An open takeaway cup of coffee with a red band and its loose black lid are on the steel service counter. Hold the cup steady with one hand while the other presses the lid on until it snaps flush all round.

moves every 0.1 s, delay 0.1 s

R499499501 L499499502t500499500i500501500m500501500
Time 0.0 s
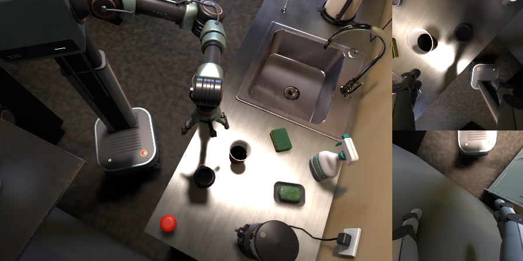C568 R342733265500600500598500522126t500425646i512574647m488574647e326700339 L507702334500600500402500478126t500575645i512426647m488426647e508659412

L499500501499499501500t500491500i500509500m500509500
L498503499499497502500t500488500i500512500m500512500
L498507496497493504500t500489500i500511500m500511500
L498512493495488507500t500491500i500510500m500510500
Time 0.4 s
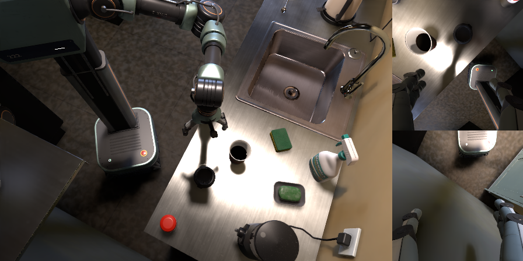C568 R342732265500600500598500522126t500425646i512574647m488574647e326700339 L507704332495600497404494471108t500563646i512438647m488438647e508659412

L500514490493484509500t500494500i500504500m500504500
L501513487492483510500i500504500m500504500
L502512485491482509500t500498501i500505500m500505500
L503510484491481509500t500502500i500502500m500502500
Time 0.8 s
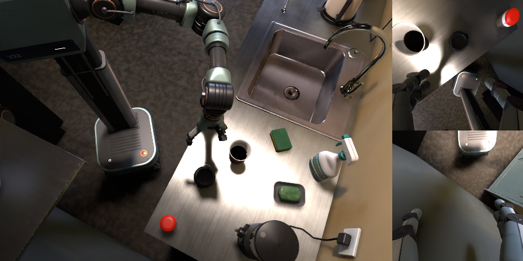C568 R342732265500600500598500522126t500425646i512574647m488574647e326700339 L507710327485598485415479452098t500558646i512443647m488443647e508658415

L504507483490482508500t500498500i500503500m500503500
L504505482489482508500t500486501i500511501m500511501
L503503482488483509500t500497500i500502500m500502500
L501501482488484509500t500502499i500497500m500497500
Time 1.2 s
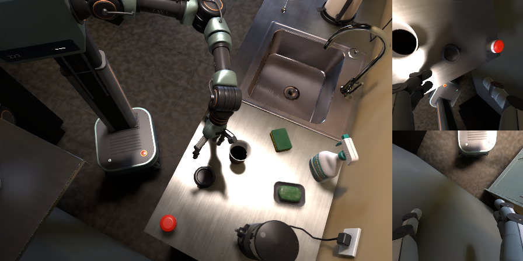C568 R342732265500600500598500522126t500425646i512574647m488574647e326700339 L509713317478590462437457435085t500552647i512450647m488450647e508656417

L497499482488484510500i500493499m500493499
L494497483487485511500
L490497484487487512500
L487497485487488513500
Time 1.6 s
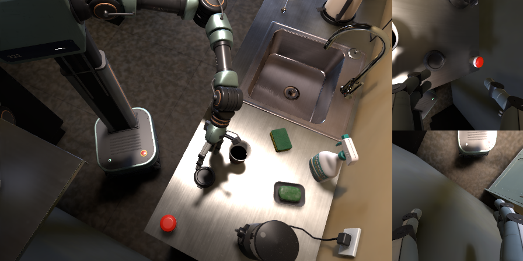C568 R342732265500600500598500522126t500425646i512574647m488574647e326700339 L507713309475579444458439433097t500557646i512444647m488444647e509653420

L485497487488488515500
L485497490489488515500
L485497492490488516500
L486497493490488516500
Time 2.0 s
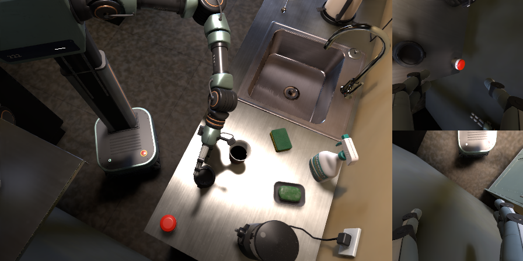C568 R342732265500600500598500522126t500425646i512574647m488574647e326700339 L501712303470561427487422439097t500558646i512443647m488443647e508654422

L488498494491488516500
L489499496492487516500
L492499497493487516500
L495501499493486516500
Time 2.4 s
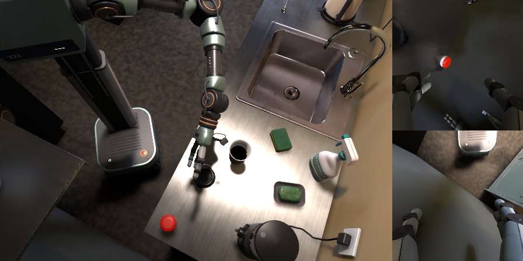C568 R342732265500600500598500522126t500425646i512574647m488574647e326700339 L497711300474543413522415452097t500558646i512443646m488443646e505660425

L497502500494486516500
L499503500495486516500
L501503501495485516500
L503505502496485515500
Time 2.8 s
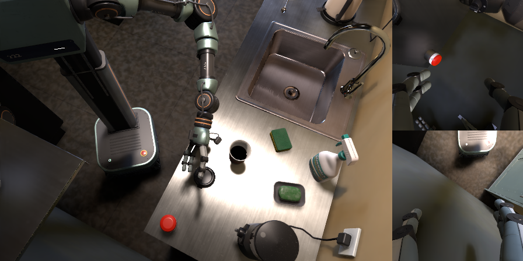C568 R342732265500600500598500522126t500425646i512574647m488574647e326700339 L498713299484532407548420464097t500558646i512443646m488443646e501668429

L504507503497484515500
L505508504498484516500
L505507504498488512500
L502503503499494505500
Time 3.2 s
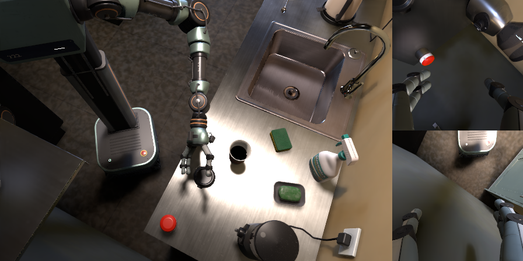C568 R342732265500600500598500522126t500425646i512574647m488574647e326700339 L500717300499526403571432481097t500558646i512443646m488443646e495676432

L500499502
hold
hold
hold
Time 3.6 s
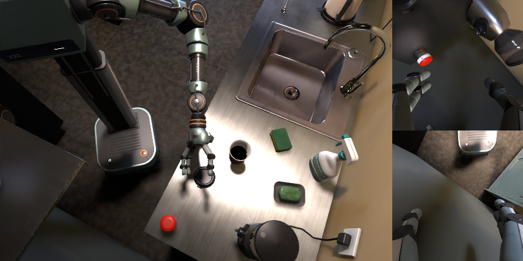C568 R342732265500600500598500522126t500425646i512574647m488574647e326700339 L501717300500526403572433482097t500558646i512443646m488443646e494676432

L499499502500500500500
hold
L500501503500499501500
L501505503499497503500
L503512505499493506500
L504517507499489509500
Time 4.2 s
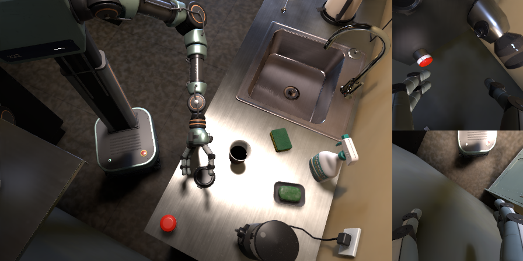C568 R342732265500600500598500522126t500425646i512574647m488574647e326700339 L502721301505525403577438488097t500558646i512443646m488443646e492680432

L504521509499487512500
L504522508500487513500
L504521507500486512500
L503519506500486512500
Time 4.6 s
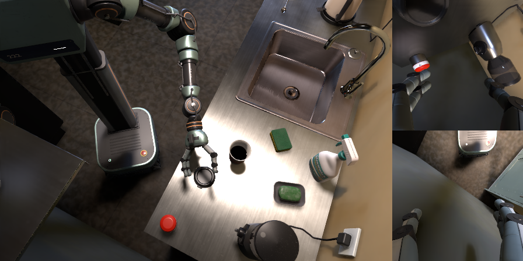C568 R342732265500600500598500522126t500425646i512574647m488574647e326700339 L504730303518527405587451503097t500558646i512443646m488443646e482689433

L503517505500486513500
L503515504500486514500
L502513503501486513500
L502512503501486513500
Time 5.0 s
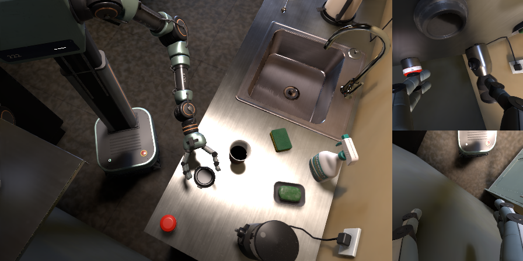C568 R342732265500600500598500522126t500425646i512574647m488574647e326700339 L506737304532532411593469522097t500558646i512443646m488443646e474696432

L501510502501486513500
L500509501501486514500
L500508501502486513500
L501507501502486513500
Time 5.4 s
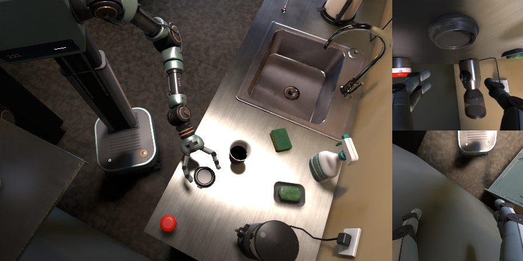C568 R342732265500600500598500522126t500425646i512574647m488574647e326700339 L507742305544543421589490544097t500558646i512443646m488443646e469700429

L500506501501487513500
L500505501501487513500
L500505502501487513500
L500504502501488512500
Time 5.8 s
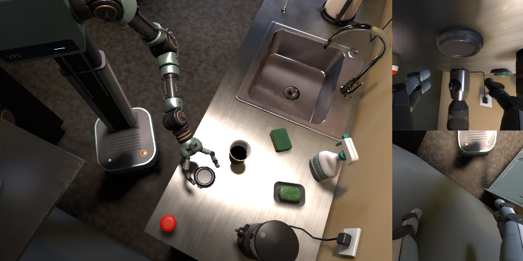C568 R342732265500600500598500522126t500425646i512574647m488574647e326700339 L507745305549552429581504559097t500558646i512443646m488443646e466703424

L500503502501491509500
L500501501501494506500
L500500501500497503500
hold
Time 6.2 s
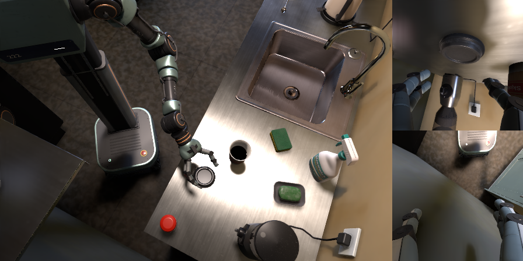C568 R342733265500600500598500522126t500425646i512574647m488574647e326700339 L508747306550557435574511567097t500558646i512443646m488443646e465704422

hold
L499498501
hold
L499502500
L499507500
L499513500
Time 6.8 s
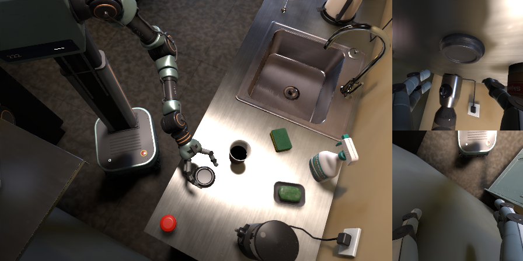C568 R342733265500600500598500522126t500425646i512574647m488574647e326700339 L508748305550557435574511566097t500558646i512443646m488443646e464704421

L498519500
L498518500
L499515501
L500509501
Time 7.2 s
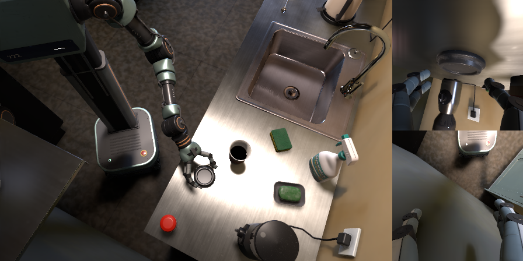C568 R342733265500600500598500522126t500425646i512574647m488574647e326700339 L507756305550557435574511566097t500558646i512443646m488443646e461706419

L500505501
hold
L499500501
Lt500494500i500503500m500503500
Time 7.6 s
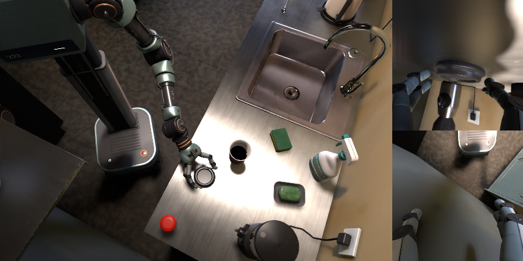C568 R342732265500600500598500522126t500425646i512574647m488574647e326700339 L507758305550557435574511566097t500558646i512443646m488443646e460706419

Lt500486500i500511500m500511500
Lt500486500i500512500m500512500
Lt500492500i500512500m500512500
Lt500508500i500499500m500512500
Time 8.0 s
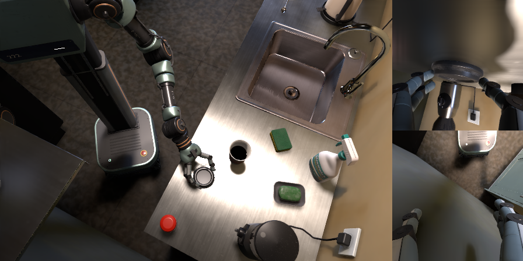C568 R342732265500600500598500522126t500425646i512574647m488574647e326700339 L507758305550557435574511566075t500546646i512453646m488456646e460706419

Lt500506500i500502500m500500501
Lt500501500i500504500m500500501
Lt500492500i500509500m500503500
Li500509500m500505499
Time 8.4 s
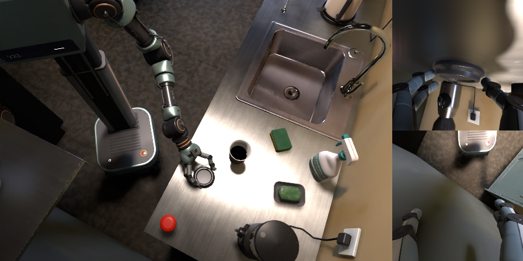C568 R342733265500600500598500522126t500425646i512574647m488574647e326700339 L507758305550557435574511566076t500549646i512455646m488458647e460706419

Lt500493500i500508500m500505499
Lt500493500i500509500m500504500
Lm500504500
L500499501t500493500i500509500
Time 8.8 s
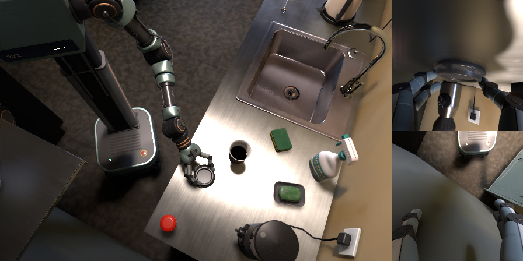C568 R342732265500600500598500522126t500425646i512574647m488574647e326700339 L507757305550557435574511566069t500546646i512457647m488464647e460706419

L500498501
L500494501i500510499m500502499
L500479501t500493499
L499462501
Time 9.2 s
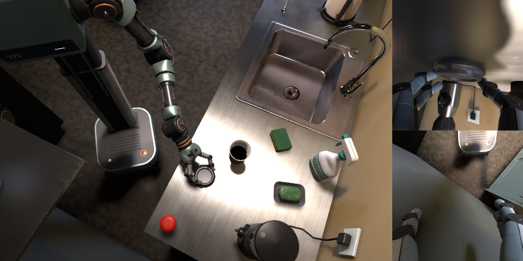C568 R342733265500600500598500522126t500425646i512574647m488574647e326700339 L508754305550557435574511567066t500545646i512457647m488466646e462706420

L499451501
L501449502500499500500
L509451506500496500500
L518455511500493500500
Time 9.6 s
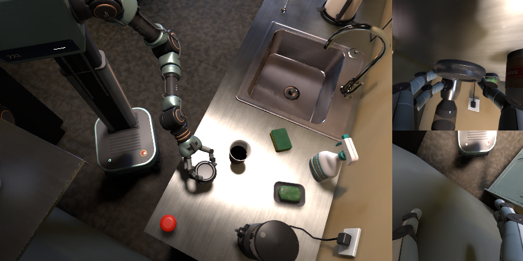C568 R342733265500600500598500522126t500425646i512574647m488574647e326700339 L510730307552557437571511569066t500545645i512457647m488467646e473699423

L528468517500489500500
L536482522500486500500
L540492525500484500500
L540499525500484500500
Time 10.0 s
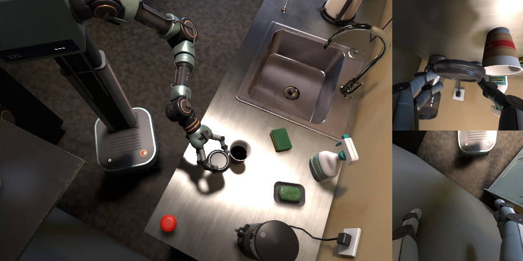C568 R342732265500600500598500522126t500425646i512574647m488574647e326700339 L526724317564558449555512583066t500545645i512457647m488467646e488687426

L538501524500485499500
L535501522500486499500
L524501516500490500500
L515500510500494500500
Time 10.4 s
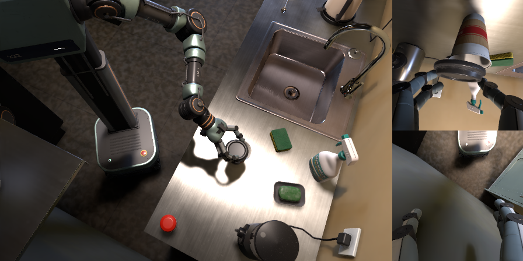C568 R342732265500600500598500522126t500425646i512574647m488574647e326700339 L540725325572558461540512591066t500545645i512457647m488467646e494680426

L506499505
L500498503500499499500
L498498501
hold
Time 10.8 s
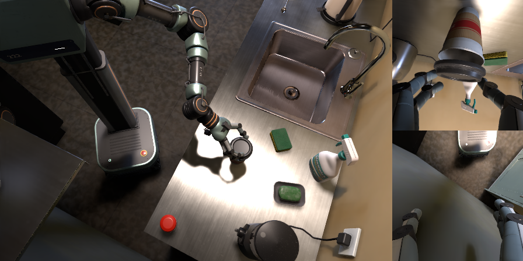C568 R342732265500600500598500522126t500425646i512574647m488574647e326700339 L541725325573557462539511592066t500545645i512457647m488467646e494679426

L499499501
L499501501
L499503501
L499505500
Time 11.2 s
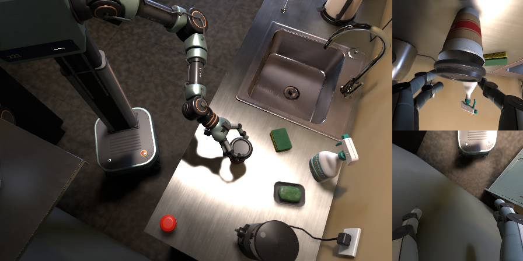C568 R342732265500600500598500522126t500425646i512574647m488574647e326700339 L541726325573557462539511592066t500545645i512457647m488467646e494680426

L499507500
L499507500
L499505501
L498503501
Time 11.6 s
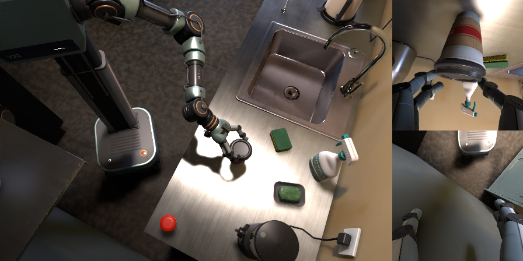C568 R342732265500600500598500522126t500425646i512574647m488574647e326700339 L541729325573557462539511592066t500545645i512457647m488467646e491684426

L499501501
L499501501
hold
hold
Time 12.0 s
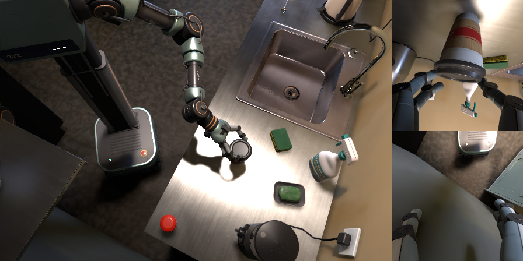C568 R342733265500600500598500522126t500425646i512574647m488574647e326700339 L541730325573557462539511591066t500545645i512457647m488467646e490684425

hold
L500501502
hold
hold
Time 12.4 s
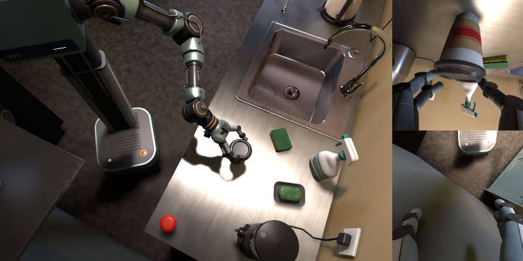C568 R342732265500600500598500522126t500425646i512574647m488574647e326700339 L541730325573557462539511592066t500545645i512457647m488467646e491684425

hold
L500498501
L500496501
hold
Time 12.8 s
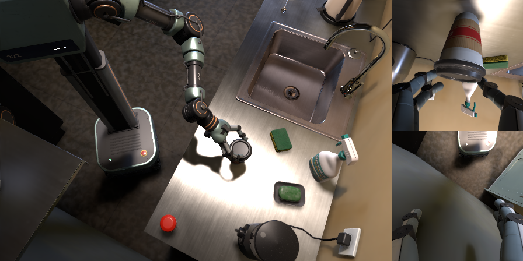C568 R342733265500600500598500522126t500425646i512574647m488574647e326700339 L541729325573557462539511592066t500545645i512457647m488467646e491683426

hold
L498499502
L498500501
L498501501
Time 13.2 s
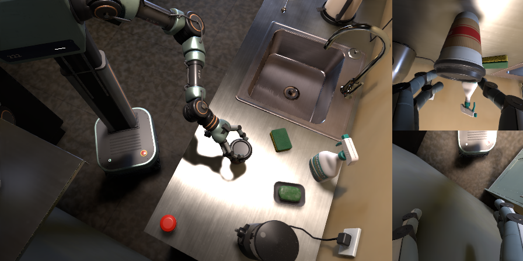C568 R342732265500600500598500522126t500425646i512574647m488574647e326700339 L541729325573557462539511592066t500545645i512457647m488467646e491683426

L499501501
hold
hold
hold
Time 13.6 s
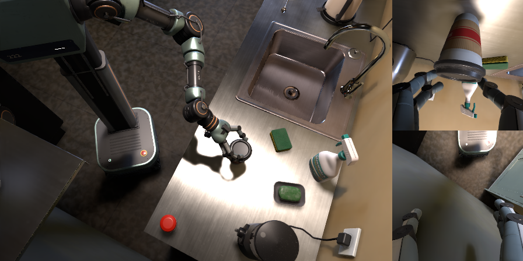C568 R342732265500600500598500522126t500425646i512574647m488574647e326700339 L541730325573557462539511592066t500545645i512457647m488467646e491684426

hold
hold
L498497502
hold
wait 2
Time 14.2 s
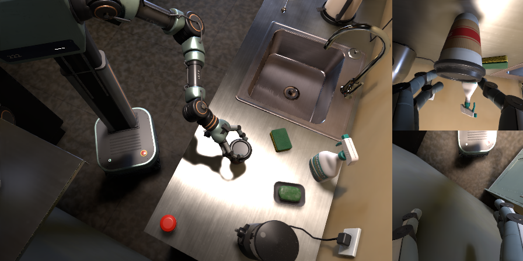C568 R342732265500600500598500522126t500425646i512574647m488574647e326700339 L541730325573557462539511592066t500545645i512457647m488467646e491683426

Lt500492500i500512499m500501500
L499500501t500493500i500510499m500502500
Lt500498500i500503500m500501500
Lt500501500i500499500m500499500
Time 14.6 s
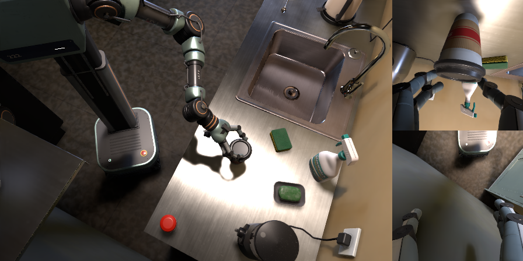C568 R342732265500600500598500522126t500425646i512574647m488574647e326700339 L541730325573557462539511592065t500545645i512456647m488468646e491684426

Lt500503500i500498500m500496500
Lt500504500i500497500m500495500
Lt500505500i500496500m500494500
Lt500512500i500488500m500481501
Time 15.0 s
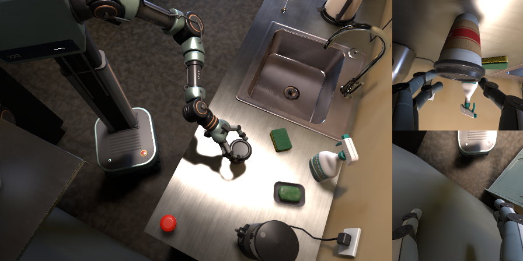C568 R342732265500600500598500522126t500425646i512574647m488574647e326700339 L541730325573557462539511592073t500548645i512453647m488464646e491684426

Lt500515500i500484500m500476501
L498499501t500512500i500488500
Lt500506500
hold
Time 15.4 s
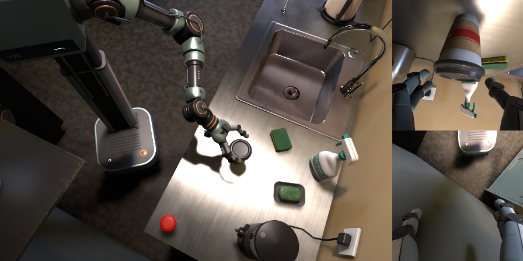C568 R342732265500600500598500522126t500425646i512574647m488574647e326700339 L541730325573557462539511592104t500562646i512440647m488442647e491684426

Lm500498500
hold
hold
hold
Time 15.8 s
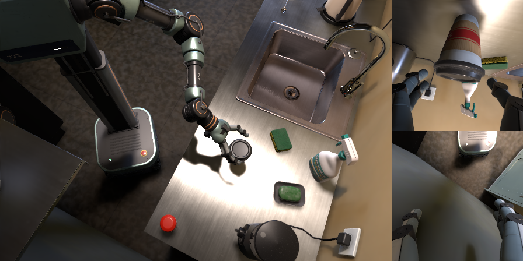C568 R342732265500600500598500522126t500425646i512574647m488574647e326700339 L541730326573557462539511592106t500562646i512439647m488439647e491684426

L499500501
L498503502501501500500
L497507502502502499500
L496512502503502498500
L497519502504503498500
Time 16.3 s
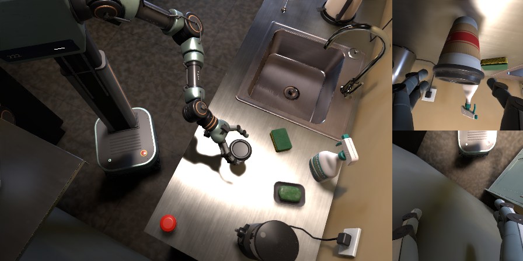C568 R342732265500600500598500522126t500425646i512574647m488574647e326700339 L540734326573557462541508591106t500562646i512439647m488439647e488687426

L497525501505504498500
L498524500505504498500
L498520500503503498500t500495500i500503500m500504500
L498513500t500487500i500511500m500511500
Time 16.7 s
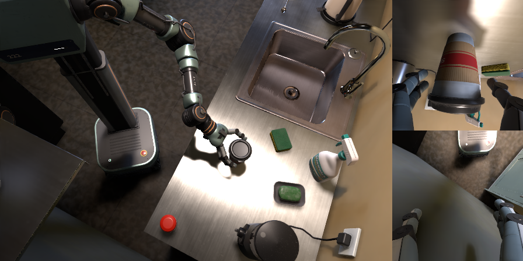C568 R342732265500600500598500522126t500425646i512574647m488574647e326700339 L540743326572558462545501589106t500562646i512439647m488439647e481693424

L498507500m500511500
L498502500500500500500i500511500m500511500
Lt500496500i500511500m500511500
Lt500497500i500511500m500512500
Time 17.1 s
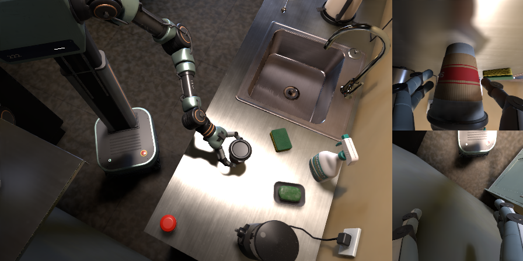C568 R342732265500600500598500522126t500425646i512574647m488574647e326700339 L540747325572558462546501589082t500550646i512451647m488451647e480695423

Lt500495500i500511500m500512500
Lt500493500i500512500m500512500
Lt500496500i500512500m500499500
Lt500501500i500500499m500501500
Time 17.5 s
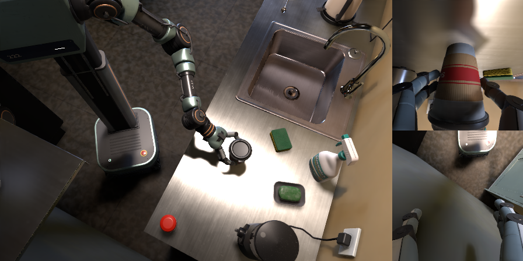C568 R342733265500600500598500522126t500425646i512574647m488574647e326700339 L540747325572558462546501589068t500548646i512464647m488460647e480695423

Lt500495500i500501499m500504499
Lt500489500i500505499m500510499
Lt500488499i500507499
Lt500487499i500510499m500512499
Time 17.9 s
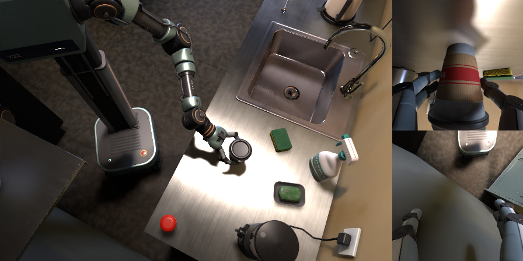C568 R342732265500600500598500522126t500425646i512574647m488574647e326700339 L540747325572558462546501589067t500546646i512463646m488461647e480695423

Li500510499m500512499
Lt500488499i500511499m500513499
hold
Rt500504500i500496500m500496500 Li500509499
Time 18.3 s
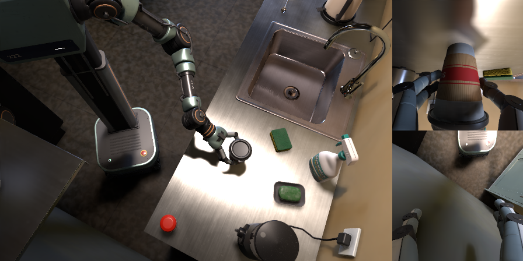C568 R342733265500600500598500522126t500425646i512574647m488574647e326700339 L540747325572558462546501589063t500545646i512466647m488463647e480695423

R501500502500501499500t500512500i500488500m500488500 L499497501
R504500504500502498500 L499494501
R508500507501503496500t500510499i500489499m500489499 L499489500
R512501510501505494500t500507499i500490499m500490499 L496484500500502499500
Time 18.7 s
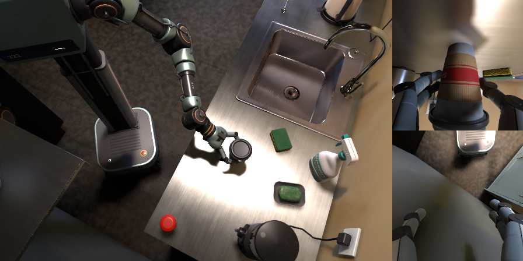C568 R344733266502600500598498520109t500436646i512562647m488562647e326700340 L540746325572558462546500589062t500545646i512466647m488464647e481694424

R516501512502507492500t500506500i500489500m500489500 L485482498500507499500
R520501515502509491500t500506500i500488500m500488500 L474483497500511499500
R522500518503510490500t500506500i500487500m500487500 L465489495500515500500
R525498519504511488500t500507500i500488500m500488500 L459495493500518500500
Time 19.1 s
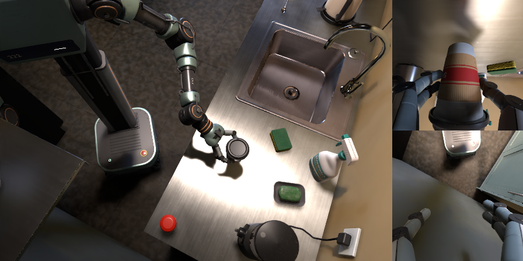C568 R352734272514599502599486508089t500444646i512550647m488550647e328703344 L532739324568557454556500583062t500545645i512467647m488464647e483690430

R525496518505511488500t500508500i500488500m500488500 L458498493500519500500
R525495518506510488500t500509500i500488500m500488500 L457499493500520500500
R525492517507510489500t500509500i500488500m500488500 L458499492500519500500
R526490517507510489500t500509500i500495500m500495500 L457498492500520500500
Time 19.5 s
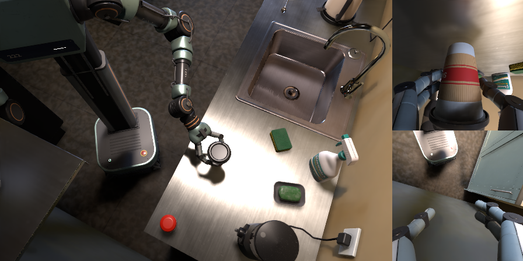C568 R364732280531595507595469490066t500453646i512535647m488535647e330704349 L514739320552557436578500563062t500544645i512467647m488464647e480690435

R524489516508509489500t500509500i500495500m500495500 L458498492500520500500
R524487516508509488500t500512500i500497500m500497500 L458499493500520500500
R522485515509510489500t500512500 L458498492499519500500
R520485515510509489500t500506499i500494499m500494499 L457498492500519500500
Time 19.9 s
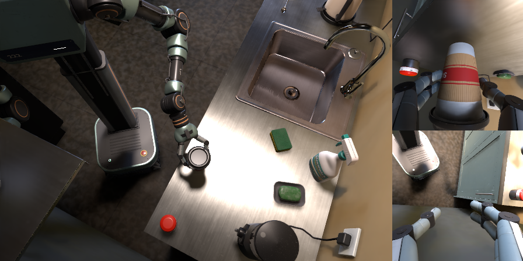C568 R377726287550586512584456470046t500467646i512529647m488529647e333705352 L493739315529557423594500535062t500544645i512467647m488464647e476692438

R518485515510509490500t500502500i500499500m500499500 L458498492500520500500
R517486515510509490500t500505499i500496499m500496499 L458498492500520500500
R515487514510508490500t500513497i500492498m500492498 L458498492500520500500
R513488513511508491500t500501500i500501500m500501500 L458498491500520500500
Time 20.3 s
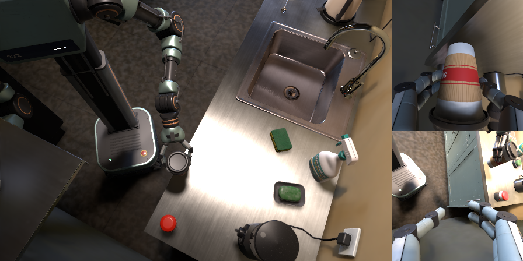C568 R385720293562577516574450454038t500471645i512526646m488526646e334706355 L477739312508557419599500510062t500544645i512467647m488464647e470696438

R512489512512508491500 L458498491500520500500
R511491511512508491500t500494502 L459499491500520500500
R510492510512507491500i500503501m500503501 L458499490500520500500
R509493508512507492500 L459498491500520500500
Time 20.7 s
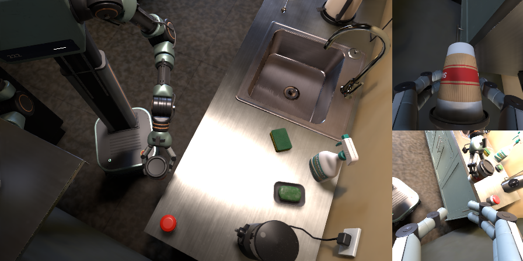C568 R391716298573565521561451437039t500471645i512527646m488527646e333707358 L458739307484557419598500481062t500544645i512467647m488464647e461702433

R509495507513507492500 L458498491500520500500
R509497505513506491500 L459498491500520499500
R509498502513506491500 L458499490500520499500
R510498499513507492500 L459499490500520500500
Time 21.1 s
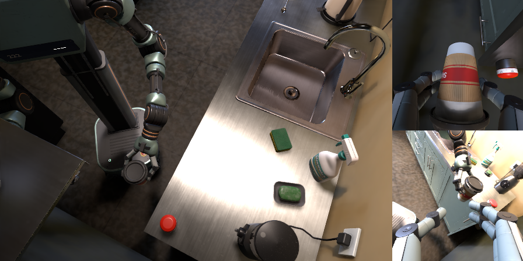C568 R396714300583550524548458423040t500471646i512528647m488528647e331708360 L440739303462557428588499453062t500544645i512467647m488464647e450709422

R511499496513507492500 L459498490500520500500
R511501494512506492500 L460498490500519500500
R510503493511506492500 L460498491500518500500
R509503492510506493500 L464499492500517500500
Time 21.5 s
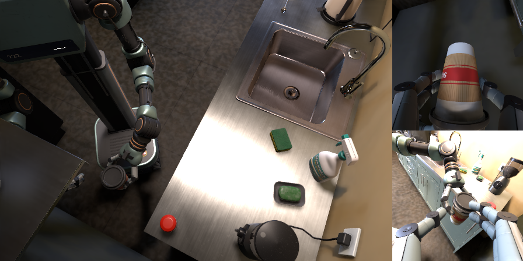C568 R401714297591534524534471411040t500471646i512528647m488528647e331708360 L419739298441557443569500427062t500544645i512467647m488464647e438712409

R508502492509505494500 L470499493500514500500
R506502494507504496500 L477498495500511500500
R504502497504503498500 L485498497500507500500
R502500499503502499500 L491499499500504500500
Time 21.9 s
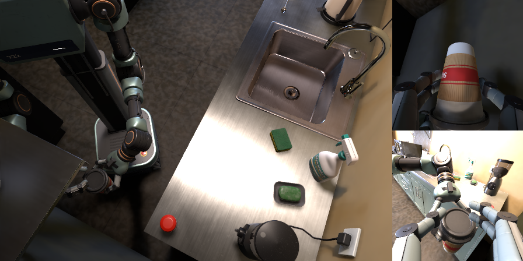C568 R404715294594526522527479406040t500471646i512528647m488528647e331708358 L409739295432557454556500417062t500544645i512467647m488464647e431712399

R501499500501501499500 L496499500500502500500
hold
hold
hold
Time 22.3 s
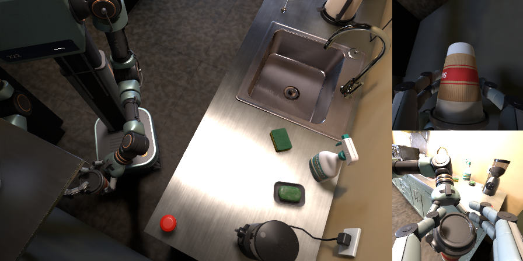C568 R405715293595524521526480406040t500471646i512528647m488528647e331708358 L407739295431557456554500416062t500544645i512467647m488464647e430712398

L500498502
R499499502
R499498503
L500499501
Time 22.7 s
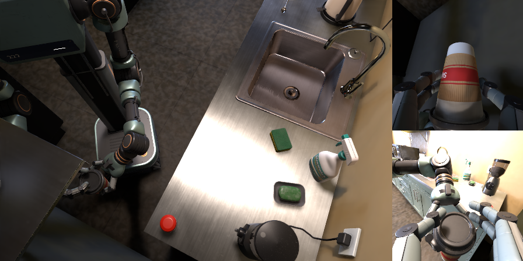C568 R405715293595524521526480406040t500471646i512528647m488528647e331708359 L408739295431557456554500416062t500544645i512467647m488464647e430712398

hold
hold
R500501501 Lt500484498i500509498m500511497
R500504500 Lt500475495i500516496m500518495
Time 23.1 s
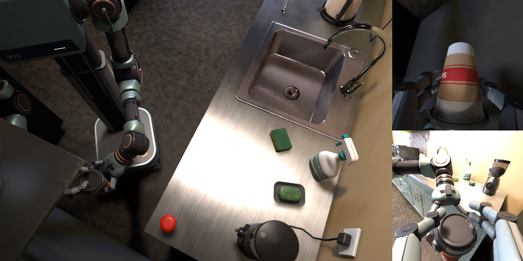C568 R405715294595524521526480406040t500471646i512528647m488528647e331708359 L408739295431557456554500416062t500544645i512467647m488464647e430712398

R499508500 Lt500471494i500519495m500521495
R499511500 Lt500469493i500522494m500524494
R500511500 Lt500469493m500524494
R500509501 Li500522494
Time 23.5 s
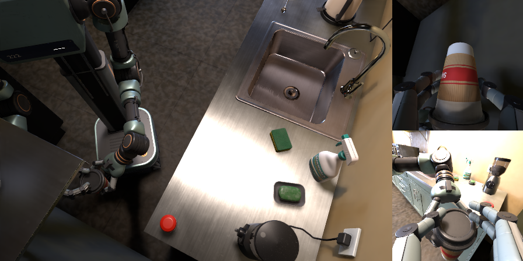C568 R405720293595524521526480406040t500471646i512528647m488528647e330708358 L408739295431557456554500416057t500541645i512468646m488466646e430712398

R499508501
R499508501
R499508501500500501500
R499509501
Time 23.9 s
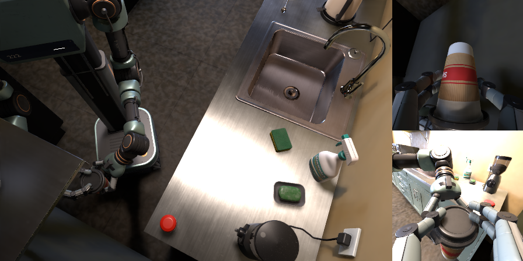C568 R405722293595523521526480406040t500471646i512528647m488528647e330708358 L408740295431558456554500416056t500541645i512469646m488467646e430712398

R499508501
R498507501
R498507501
hold
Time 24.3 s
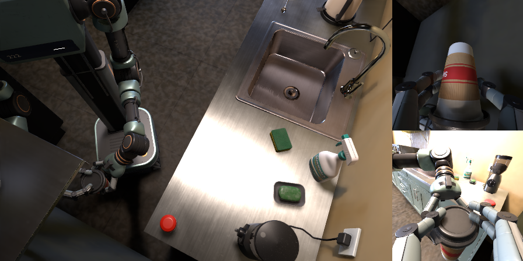C568 R405723293595523521526480406040t500471646i512528647m488528647e330708358 L408741295431558456554500416056t500541645i512469646m488467646e430712398

hold
hold
R499507501
R499508501
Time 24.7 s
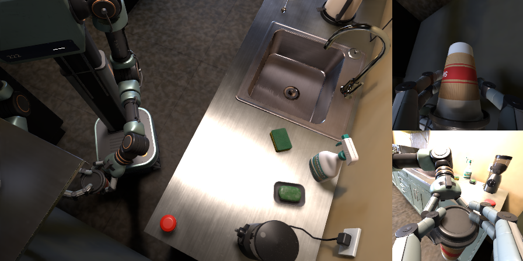C568 R405723293595523522526480406040t500471646i512528647m488528647e330708358 L408741295431558456554500416055t500541645i512469646m488467646e430712398

R498509501
R498509501
R498509501
Rt500501500
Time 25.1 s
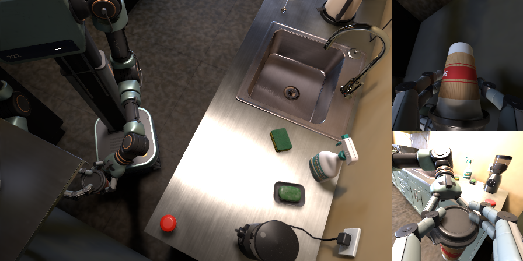C568 R405724293595523522526480405040t500470646i512528647m488528647e330708358 L408741295431558456554500416055t500541645i512470646m488467646e430712398

hold
hold
R498499501
R498489501
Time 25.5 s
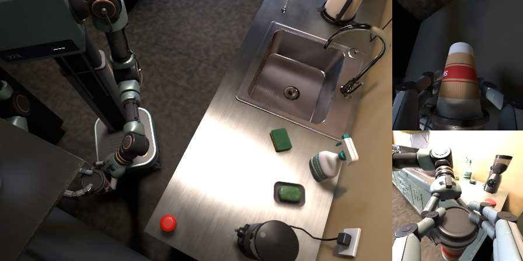C568 R405724293595523522526481405040t500470646i512528647m488528647e330708358 L407741295431558456554500416055t500541645i512470646m488467646e430712398

R499483501
R499481501t500501499
R500486501
R500494501t500499500
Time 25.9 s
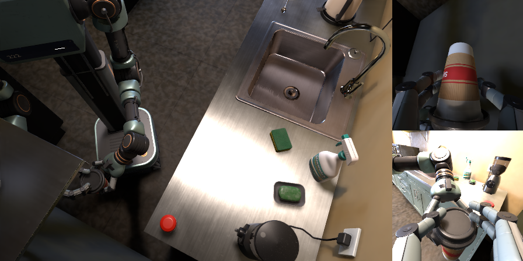C568 R405717293595524521526480406039t500472645i512528647m488528647e331708358 L408739295431557456554500416055t500541645i512470646m488468646e430712398

hold
hold
R498498503498499501500 L503499502500499500500t500474494i500519495m500520495
R495497504496498502500t500496500i500504500m500504500 L507499503500497500500t500477495i500516496m500517496
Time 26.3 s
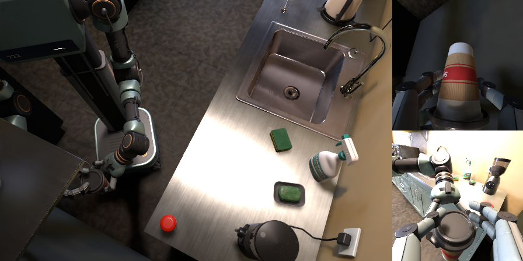C568 R404716293594525521527479406040t500471645i512528647m488528647e331708358 L408739295431557455554500416055t500541645i512470646m488468646e431712399

R492496507492496505500t500488500i500513500m500512500 L513498505500494500500t500480497i500514497m500515497
R489496509488494507500t500480500i500521500m500520500 L519498507500491500500t500482497i500513497m500514497
R488495510486493508500t500479500i500521500m500522500 L527498509499487500500t500483498i500512498m500513498
R487496509486492509500 L533499511499484500500t500484498i500511498m500512498
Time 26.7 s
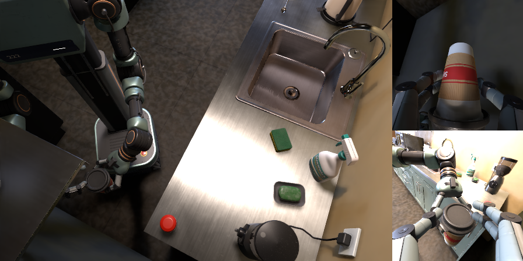C568 R400715296590537523536468413074t500454646i512545647m488545647e330708359 L417739297438557447565500424056t500542645i512469646m488467646e436712406

R486497507485491510500 L538499512500482500500t500485498i500510498m500512498
R486498504485491509500 L539498511500481500500m500512498
R485501500486491509500 L541498511500481500500t500485498
R485504497486491510500i500501500 L540499512500481500500m500512498
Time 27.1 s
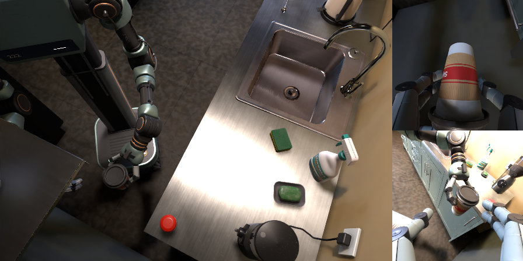C568 R394716297580555525553456427089t500446646i512552647m488553647e331707357 L435739301455558432584500445058t500542645i512469646m488466647e449709420

R485505494486491510500 L539499512499481500500
R484507492486491510500 L540499512499480500500
R484509491486491510500 L540498511500480500500t500485498i500510498m500512498
R485509490486491510500 L539498511500481500500
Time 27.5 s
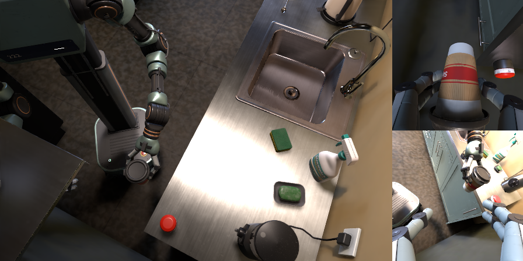C568 R387719294567571521568451445089t500446646i512553647m488553647e332706354 L453739306476557422596500471058t500543645i512468646m488466647e460703431

R485508490487492509500 L540499511500480500500
R486507492489493508500 L540499511500480500500
R490505495491494506500 L540498511500480499500
R494502497494496504500 L539498511500480499500
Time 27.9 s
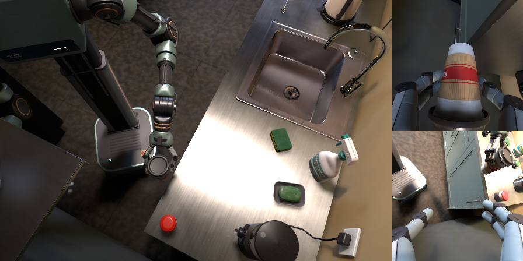C568 R382723290557580516578452460089t500446646i512553647m488553647e333705353 L469739310497558418600500496059t500543645i512468646m488466647e470696437

R496501499 L540499511500480500500
L540499510500480500500
L541499510500480500500
L540499510500480500500
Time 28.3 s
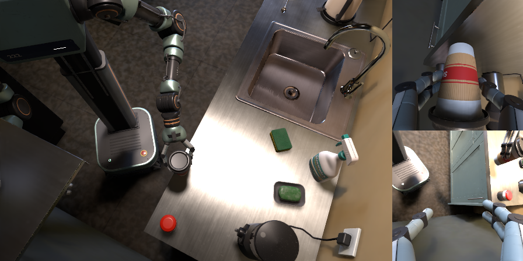C568 R381724289555582514580453464089t500446646i512553647m488553647e333705353 L487739314521558421597500525059t500543645i512468646m488466647e477691439

L540499510500480500500
L541498509499479500500
L540498509500480499500
L539498510500480499500
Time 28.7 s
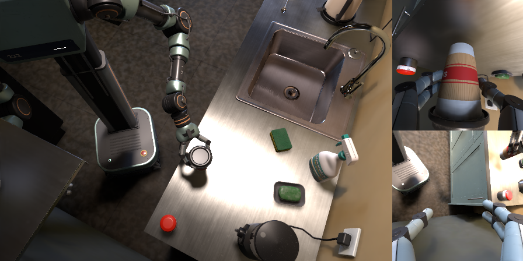C568 R381724289555582514580453464089t500446646i512553647m488553647e333705353 L506739318542557430585500552059t500543645i512468646m488466647e481689436

L540498510500480500500
L540498509500480500500
L539498509500481499500
L538499509500481500500
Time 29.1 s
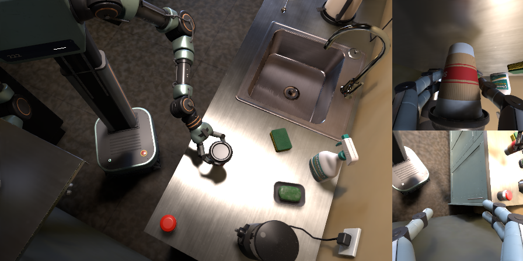C568 R381724289555582514580453464089t500446646i512553647m488553647e333705353 L525739322561557446566500575059t500543645i512468646m488466647e483689431

L535504508500483500500
L528509506500486500500
L516512505500491499500
L505511503
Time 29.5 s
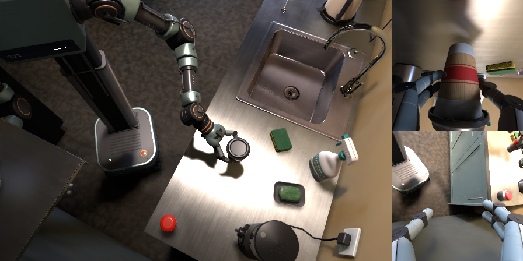C568 R381724289555582514580453464089t500446646i512553647m488553647e333705353 L540743325572558462546500589059t500543645i512468646m488466647e482693424

L499508501
L498505501
L498502501
L498501501
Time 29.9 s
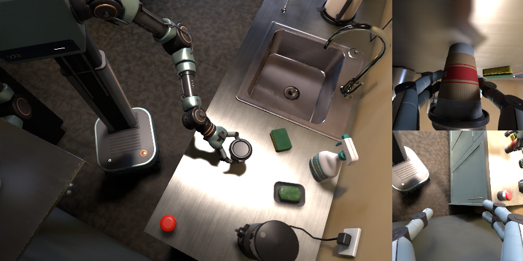C568 R381724289555582514580453464089t500446646i512553647m488553647e333705353 L540746325573557462546500589059t500543645i512468646m488466647e480695423

hold
hold
hold
hold
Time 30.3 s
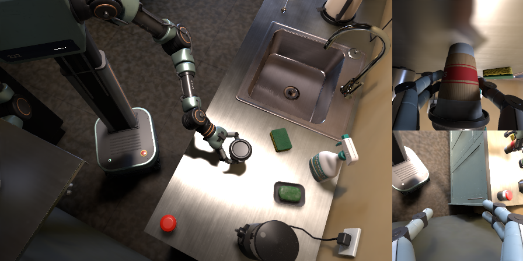C568 R381724289555582514580453464089t500446646i512553647m488553647e333705353 L540746325573557462546500589059t500543645i512468646m488466647e479695423

hold
L499499501
hold
hold
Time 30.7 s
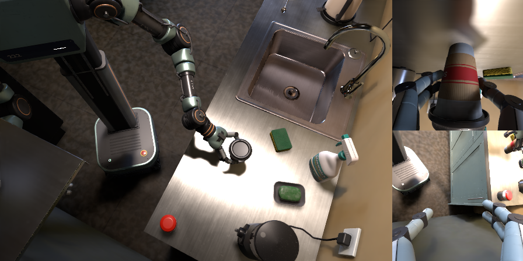C568 R381724289555582514580453464089t500446646i512553647m488553647e333705353 L540747325573557462546500589059t500543645i512468646m488466647e479695423

Lt500489499i500507499m500509498
Lt500496500i500503500m500503500
Lt500501500i500499500m500499500
Lt500502500i500498500m500498500
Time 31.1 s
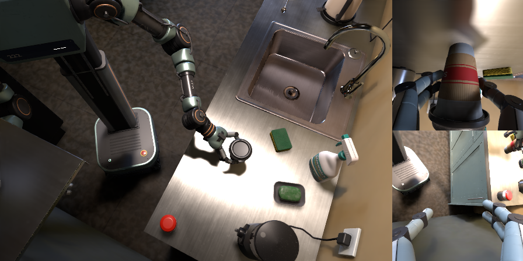C568 R381724289555582514580453464089t500446646i512553647m488553647e333705353 L540747325573557462546500589061t500545645i512468647m488465647e479695423

Lt500502500i500497500m500497500
Lt500503500i500496500m500496500
Lt500511500i500483500m500484500
Lt500512500m500486500
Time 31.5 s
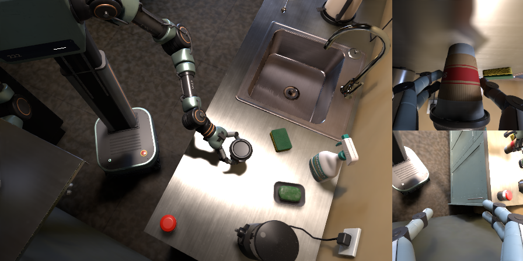C568 R381724289555582514580453464089t500446646i512553647m488553647e333705353 L540747325573557462546500589068t500548645i512464647m488461647e479695423

Lt500508500
Lt500499500m500497499
Lt500498500i500495500m500496499
L496499503t500508500i500488500m500488500
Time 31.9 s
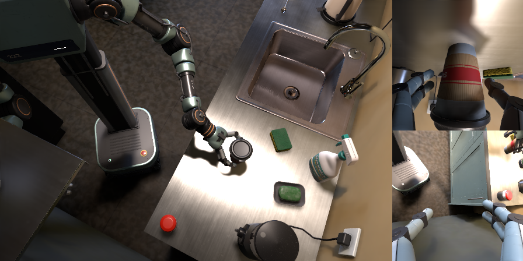C568 R381724289555582514580453464089t500446646i512553647m488553647e333705353 L540747325573557462546500589090t500556645i512449647m488449647e479695423

L492499505t500510500i500486500m500486500
L485498508t500510500
R498499501 L479497511
L473495514
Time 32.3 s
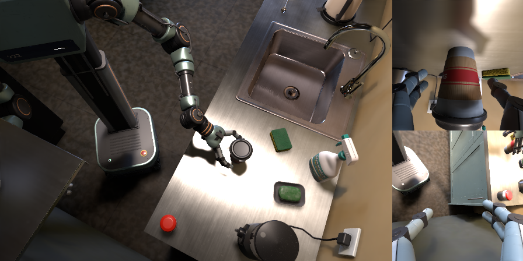C568 R381724289555582514580453464089t500446646i512553647m488553647e333705353 L536747328573557462546500589113t500566646i512436647m488436647e478695427

L470492516i500499500
L470488516
L473485514
L480488511
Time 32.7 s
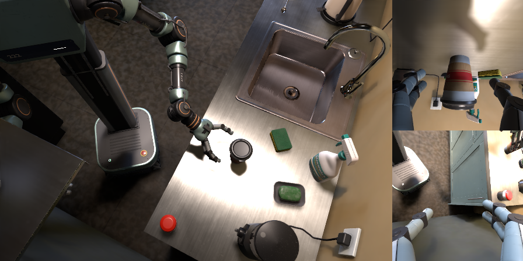C568 R380724289555582514580453464089t500446646i512553647m488553647e333705353 L522742335573557462546500589115t500567646i512435647m488435647e475694435

L488492507
L494496503
hold
L499499501
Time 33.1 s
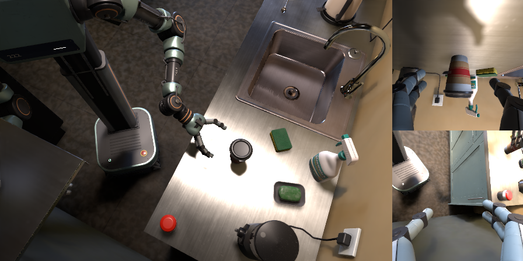C568 R380724289555582514580453464089t500446646i512553647m488553647e333705353 L519740336573557462546500589115t500567646i512435647m488435647e474694437

hold
hold
R499499501
hold
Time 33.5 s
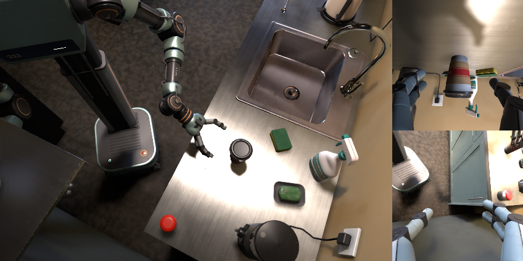C568 R381724289555582514580453464089t500446646i512553647m488553647e333705353 L519740336573557462546500589115t500567646i512435647m488435647e474693437

hold
hold
hold
hold
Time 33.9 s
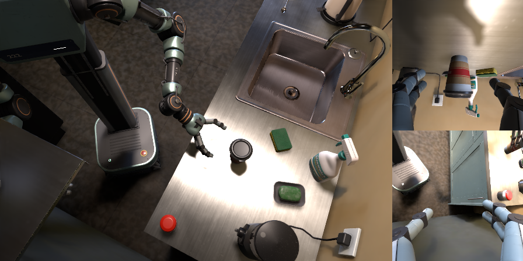C568 R381724289555582514580453464089t500446646i512553647m488553647e333705353 L519740336573557462546500589115t500567646i512435647m488435647e474693437

done
